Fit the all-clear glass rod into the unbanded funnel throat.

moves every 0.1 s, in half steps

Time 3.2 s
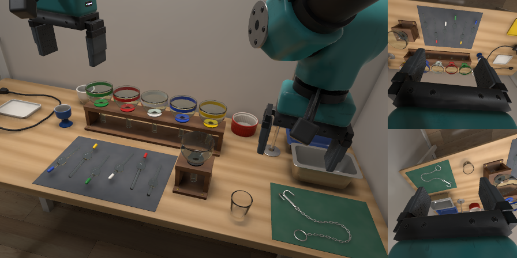C535 R546569337500600499405500530094 L449548374500600501405500531094

L500500500500500500460
L506506498500500500460
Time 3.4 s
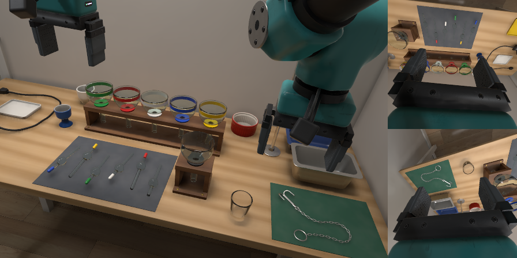C535 R546569337500600499405500530094 L450548374500600501405500531086

L517516493502498499460
L534536487506498498460
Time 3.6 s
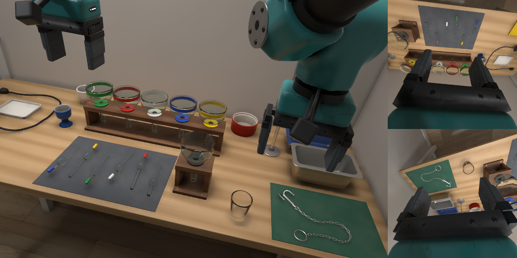C535 R546569337500600499405500530094 L452551373501600502405500530068

L548554480508496498460
L558568477510496499468
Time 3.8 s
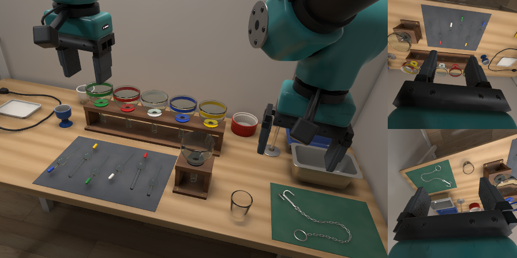C535 R546569337500600499405500530094 L458557371501600505404500528050

L560574476510496499500
L558578477510494497500
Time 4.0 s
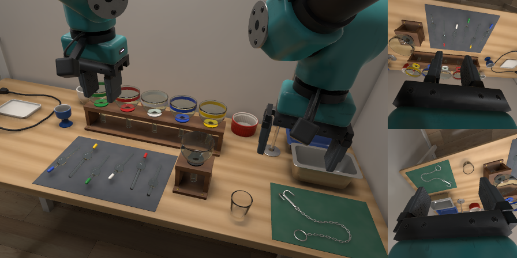C535 R546569337500600499405500530094 L465566369501600509404499527032

L558582477511494496500
L555584480513494496500
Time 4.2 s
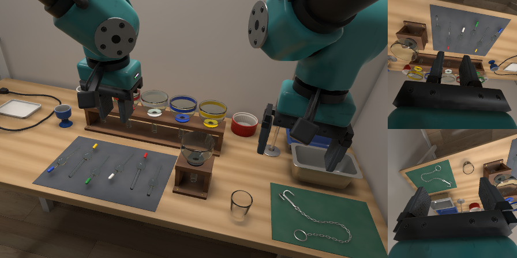C535 R546569337500600499405500530094 L471575366502599513403499525032

L549586482513494496500
L543592484513494496500
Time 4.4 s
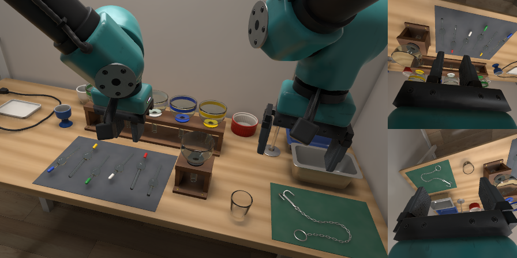C535 R546569337500600499405500530094 L476585364503598518402499522032

L537592486513494496500
L532594490511492496500
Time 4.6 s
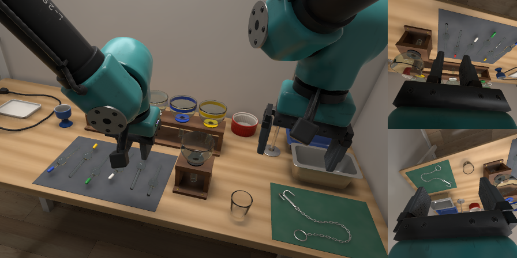C535 R546569337500600499405500530094 L480595363503597523402499520032

L527594491511494496500
L519588494513494496500
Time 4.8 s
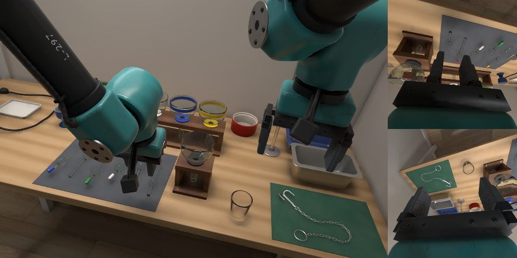C535 R546569337500600499405500530094 L483605362504596527401499517032

L513582494511494496500
L508568498510496497500
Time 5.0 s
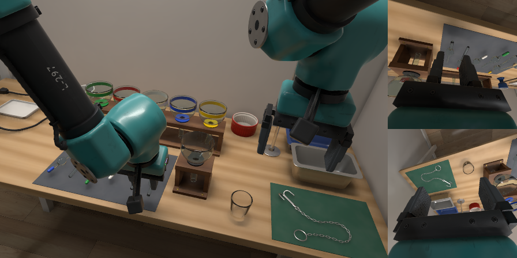C535 R546569337500600499405500530094 L484613362504595531401499515032

L503546501507498496500
L501528502503498497500
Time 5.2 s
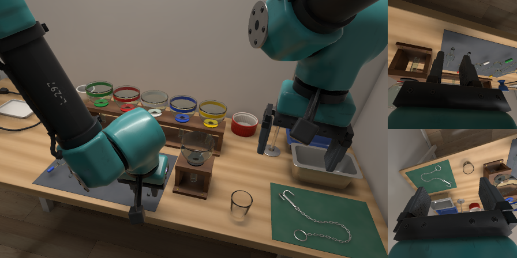C535 R546569337500600499405500530094 L484618362505594533401500514032

hold
hold
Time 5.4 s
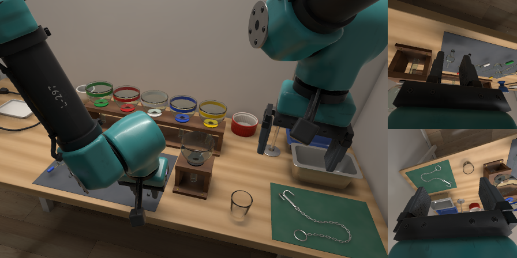C535 R546569337500600499405500530094 L485618362505594533401500514032

hold
hold
L499510504502500499500
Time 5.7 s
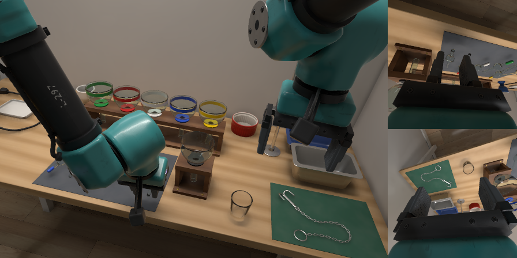C535 R546569337500600499405500530094 L484618362505594533401500514032

L498520507
L499532509502502499500
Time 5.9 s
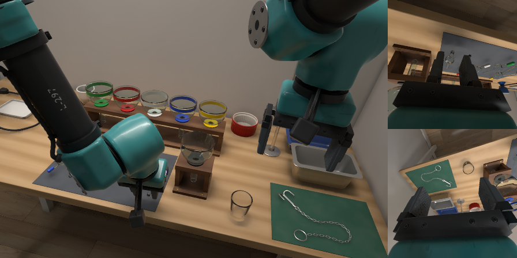C535 R546569337500600499405500530094 L484620363505594534401500514032

L499538509
L498536507
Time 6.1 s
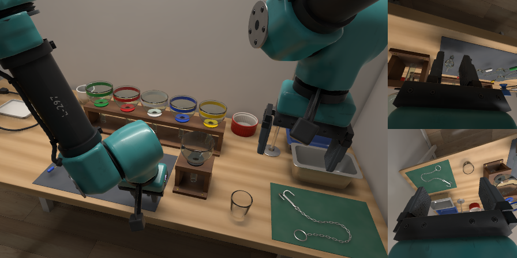C535 R546569337500600499405500530094 L484625364505594535401500514032

L499530503500500500486
L500520500
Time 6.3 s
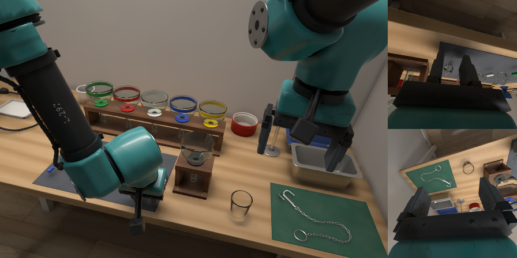C535 R546569337500600499405500530094 L484628364505594535401500514030

L500512500
hold
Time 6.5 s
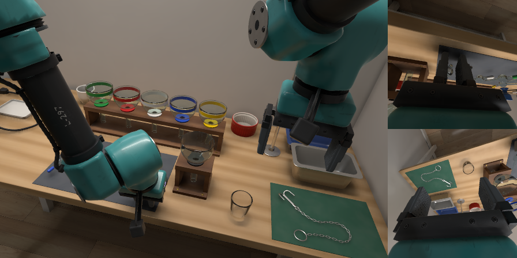C535 R546569337500600499405500530094 L484629364505594535401500514018

hold
hold
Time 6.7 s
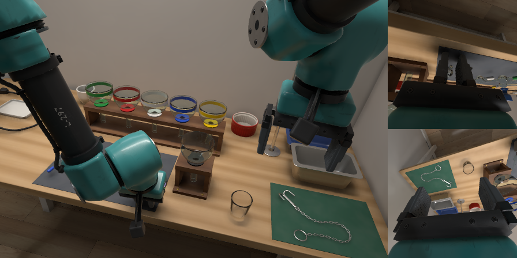C535 R546569337500600499405500530094 L484629364505594535401500514018

L500500500500500500482
hold
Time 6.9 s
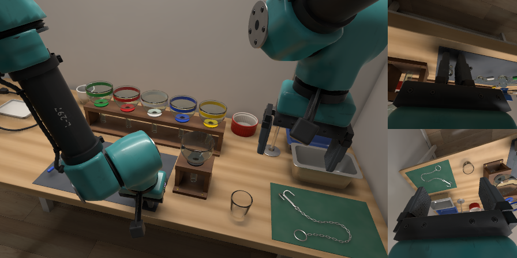C535 R546569337500600499405500530094 L484629364505594535401500514010

hold
hold
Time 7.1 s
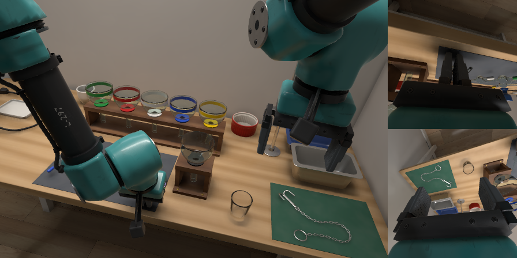C535 R546569337500600499405500530094 L484629364505594535401500514007

hold
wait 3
L502484499496498499500
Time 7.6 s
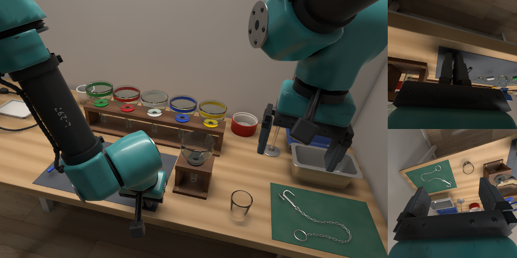C535 R546569337500600499405500530094 L484629364505594534401500514007

L506468500491496499500
L509458501489494497500
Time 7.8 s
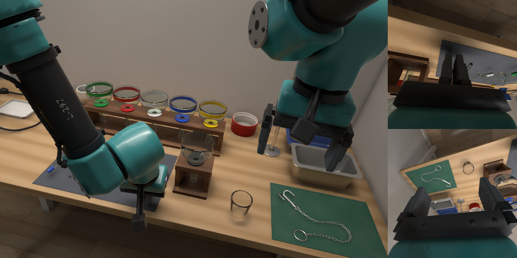C535 R546569337500600499405500530094 L485625364506595531401502512007

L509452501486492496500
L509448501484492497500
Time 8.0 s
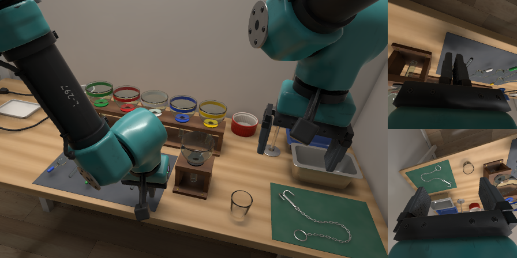C535 R546569337500600499405500530094 L486620364506597525401504509007

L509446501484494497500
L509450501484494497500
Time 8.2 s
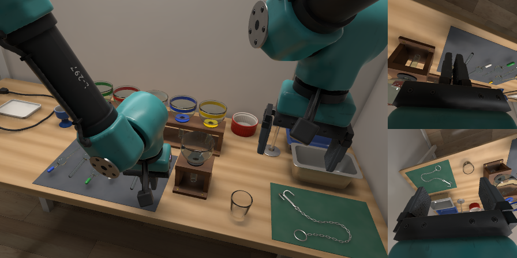C535 R546569337500600499405500530094 L487614364508598520400507507007

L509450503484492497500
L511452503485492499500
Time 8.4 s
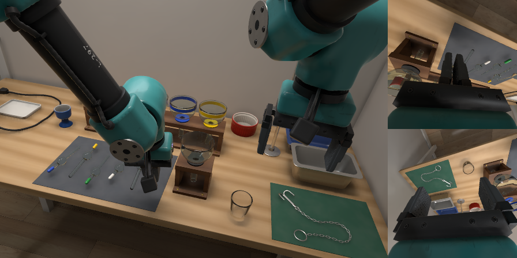C535 R546569337500600499405500530094 L488609365509599514400508503007

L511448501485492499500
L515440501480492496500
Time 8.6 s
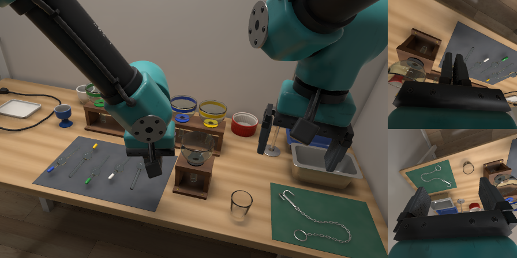C535 R546569337500600499405500530094 L489603364510599508400510500007

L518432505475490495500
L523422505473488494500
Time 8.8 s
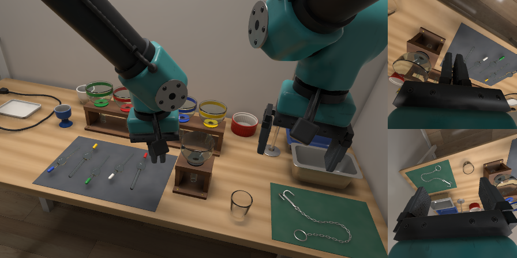C535 R546569337500600499405500530094 L491595365512599499401512495007

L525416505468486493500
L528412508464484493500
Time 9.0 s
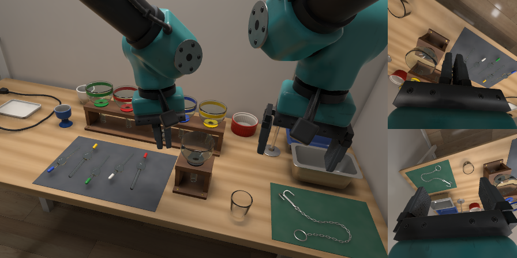C535 R546569337500600499405500530094 L494585365515598488402514488007

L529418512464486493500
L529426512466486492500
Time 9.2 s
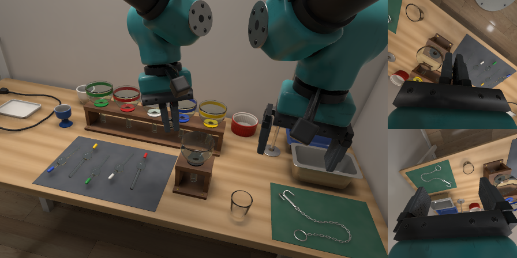C535 R546569337500600499405500530094 L497576366519595476403515481007

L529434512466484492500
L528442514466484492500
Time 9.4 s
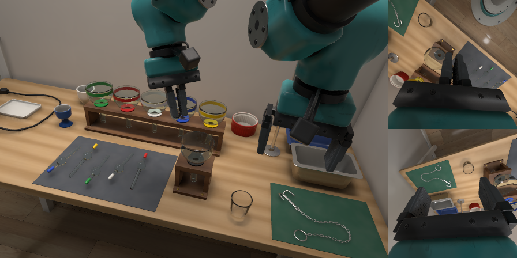C535 R546569337500600499405500530094 L500569368524591466405515474007

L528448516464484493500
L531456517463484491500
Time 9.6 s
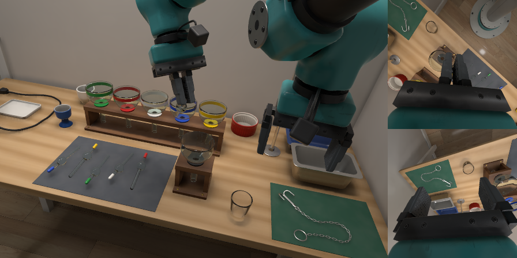C535 R546569337500600499405500530094 L504564369529585455407514466007

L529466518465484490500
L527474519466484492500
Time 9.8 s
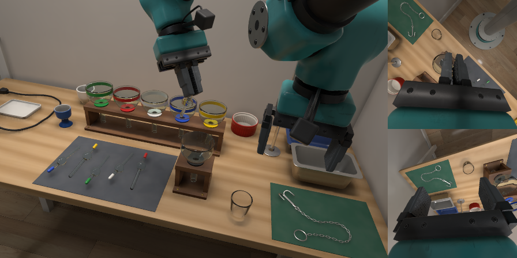C535 R546569337500600499405500530094 L507560371535577447410513459007

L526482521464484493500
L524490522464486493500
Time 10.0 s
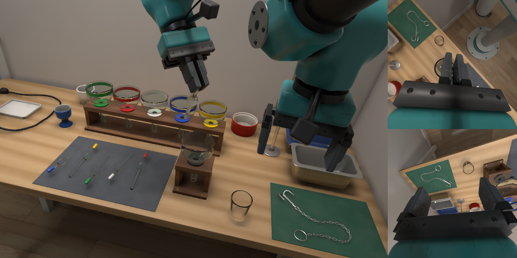C535 R546569337500600499405500530094 L510558373540569439412510453007

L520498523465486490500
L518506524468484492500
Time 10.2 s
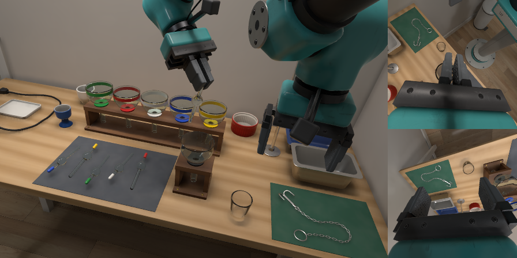C535 R546569337500600499405500530094 L512558376546559433415506447007

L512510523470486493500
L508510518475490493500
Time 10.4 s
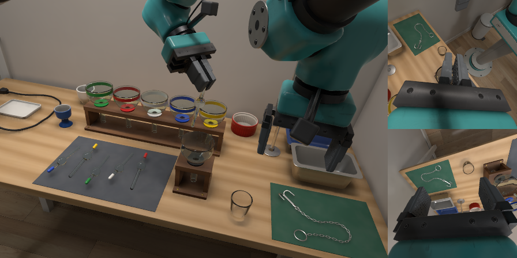C535 R546569337500600499405500530094 L513559378550551430418503443007

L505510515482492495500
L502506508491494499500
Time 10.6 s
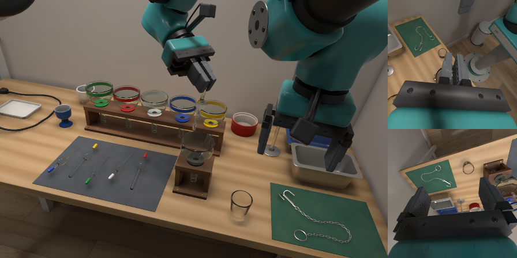C535 R546569337500600499405500530094 L513560379553546429419500441007

hold
hold
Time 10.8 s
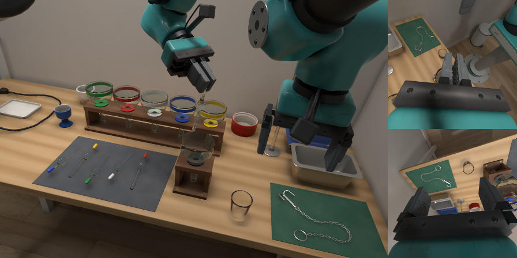C535 R546569337500600499405500530094 L513560380553545429420500440007

L501510497497500497500
L502522493491500492500
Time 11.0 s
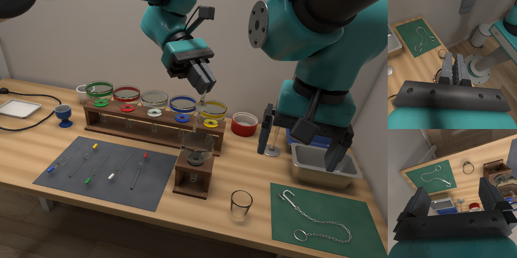C535 R546569337500600499405500530094 L514562379554543428420500440007

L500538494484500490500
L499546496481500487500
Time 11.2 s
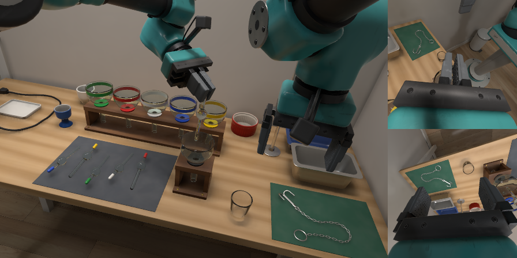C535 R546569337500600499405500530094 L514566378556536425420500440007

L496546501484500488500
L495538504489500493500
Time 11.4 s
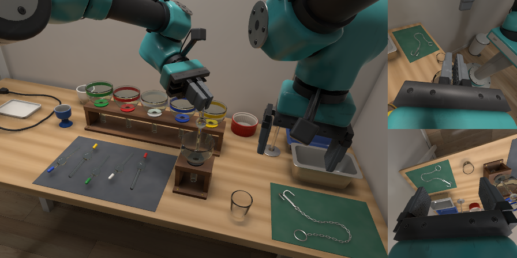C535 R546569337500600499405500530094 L513571378557530423420500440007

L495528504494500496500
L498516501499500498500
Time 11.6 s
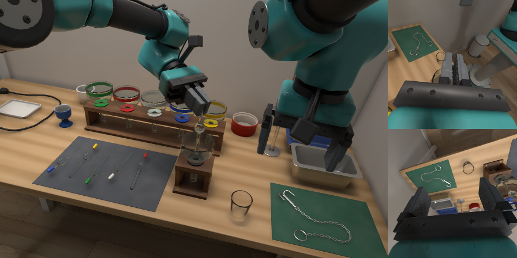C535 R546569337500600499405500530094 L513574379557528423420500440007

L500506500
hold
hold
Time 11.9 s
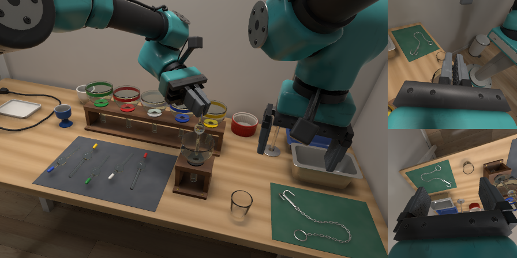C535 R546569337500600499405500530094 L513574379557528423420500440007

hold
L500508500
L500516500498500501500
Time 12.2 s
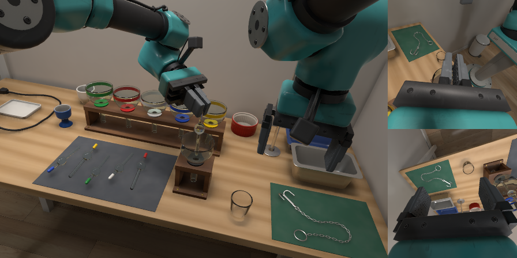C535 R546569337500600499405500530094 L513575379557528423420500440007

L500528500
L500538500
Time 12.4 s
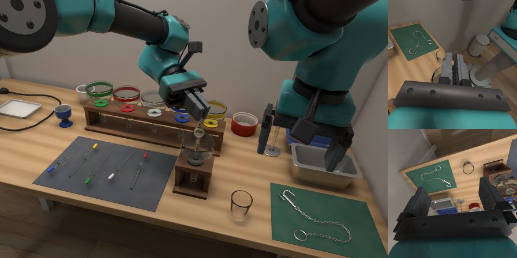C535 R546569337500600499405500530094 L513577379557528423420499440007

L500542500
L500542500
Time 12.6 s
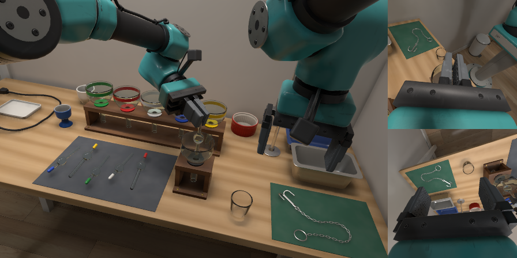C535 R546569337500600499405500530094 L513582379557528423420499440007

L499544498
L497542499
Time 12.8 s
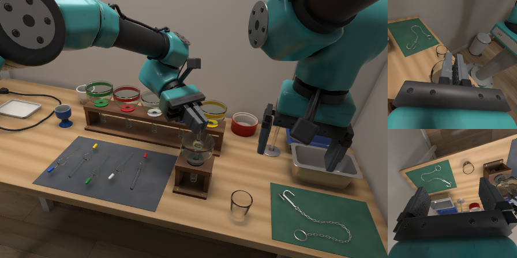C535 R546569337500600499405500530094 L513587379557528423420499440007

L500536500
L502530499
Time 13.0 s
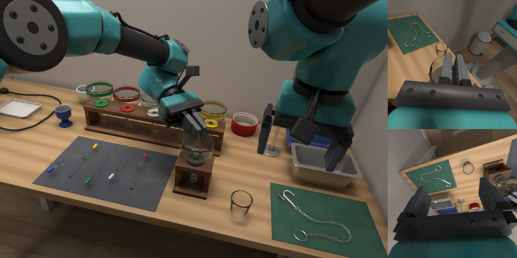C535 R546569337500600499405500530094 L513591379557528423420499440007

L500522500
L500512500
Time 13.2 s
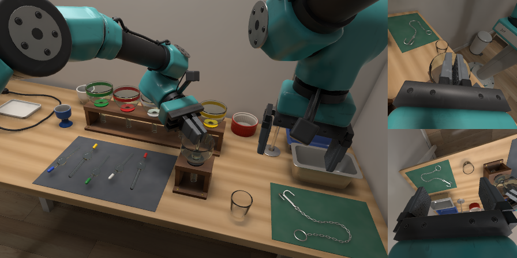C535 R546569337500600499405500530094 L513593379557528423420499440007

hold
hold
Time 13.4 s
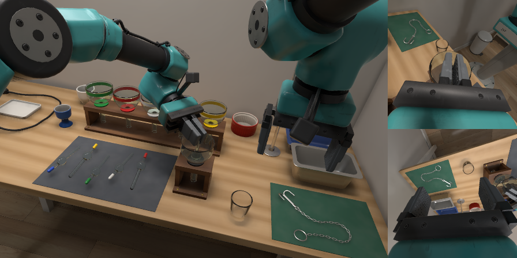C535 R546569337500600499405500530094 L513594379557528423420499440007

L500500500500500500510
L500500500500500500506
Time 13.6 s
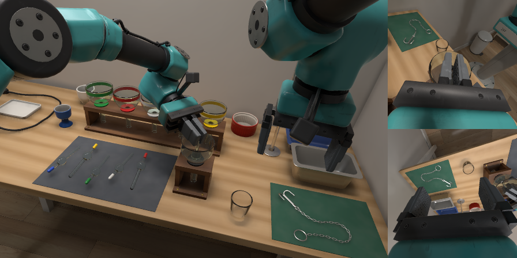C535 R546569337500600499405500530094 L513594379557528423420499440012

hold
hold
hold
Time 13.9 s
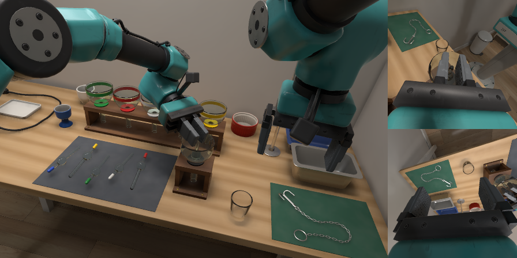C535 R546569337500600499405500530094 L513594379557528423420499440016

L499492503
L496482506
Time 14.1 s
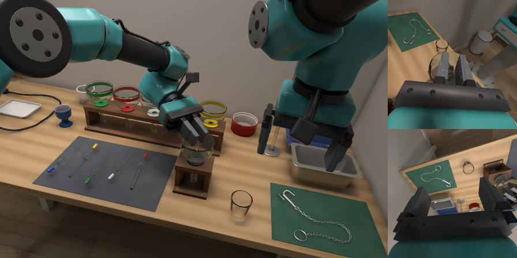C535 R546569337500600499405500530094 L513593379557528423420499440016

L490464514
L486448521500500500540
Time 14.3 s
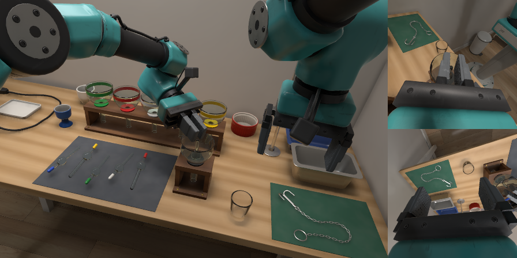C535 R546569337500600499405500530094 L512590380557528423420499440013

L478434530499500498540
L476432535499500498540
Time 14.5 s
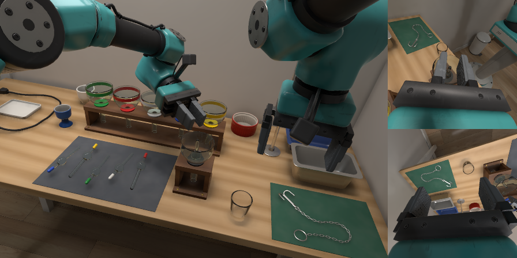C535 R546569337500600499405500530094 L510583383557528423420500440027

L474438536500500500533
L475448533
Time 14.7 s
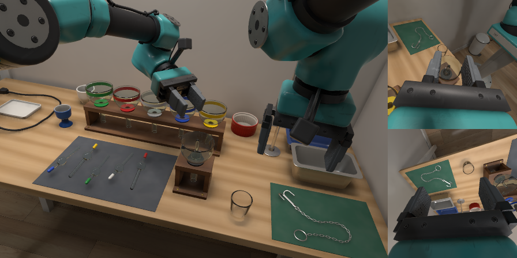C535 R546569337500600499405500530094 L507576387557528423420500440045

L481464525
L490478514
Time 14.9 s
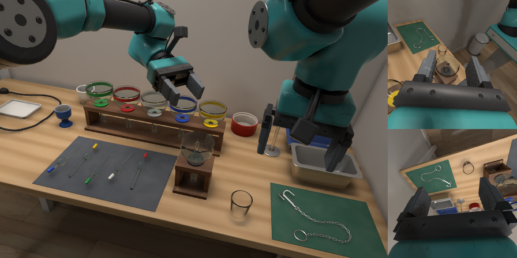C535 R546569337500600499405500530094 L504571390557528423420500440060

L497490505
hold
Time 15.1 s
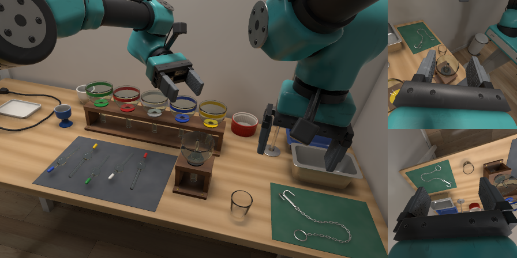C535 R546569337500600499405500530094 L504570391557528423420500440060

hold
hold
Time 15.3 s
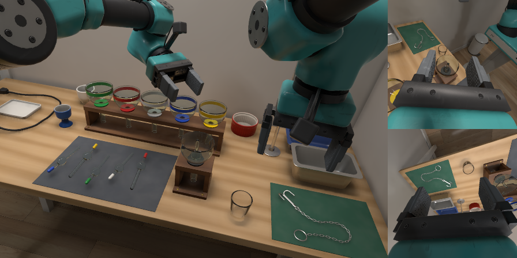C535 R546569337500600499405500530094 L504570391557528423420500440060

hold
hold
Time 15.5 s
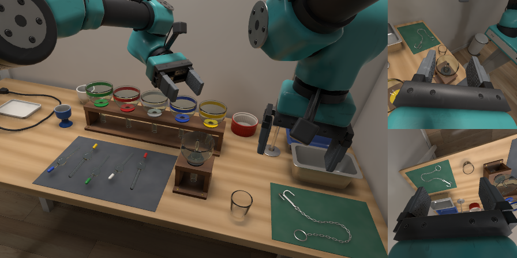C535 R546569337500600499405500530094 L504570391557528423420500440060

hold
hold
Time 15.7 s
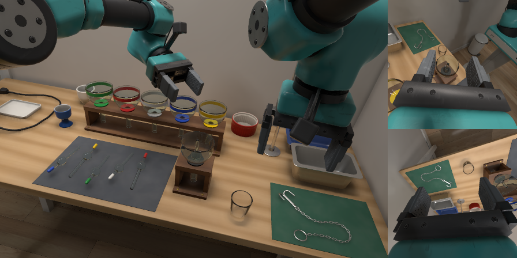C535 R546569337500600499405500530094 L504570391557528423420500440060

hold
hold
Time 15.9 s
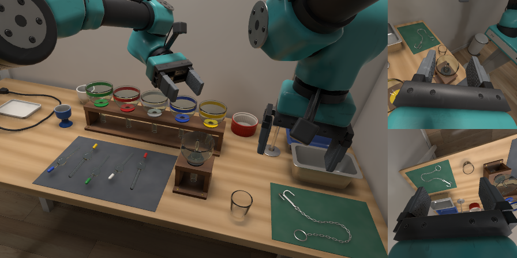C535 R546569337500600499405500530094 L504570391557528423420500440060

done
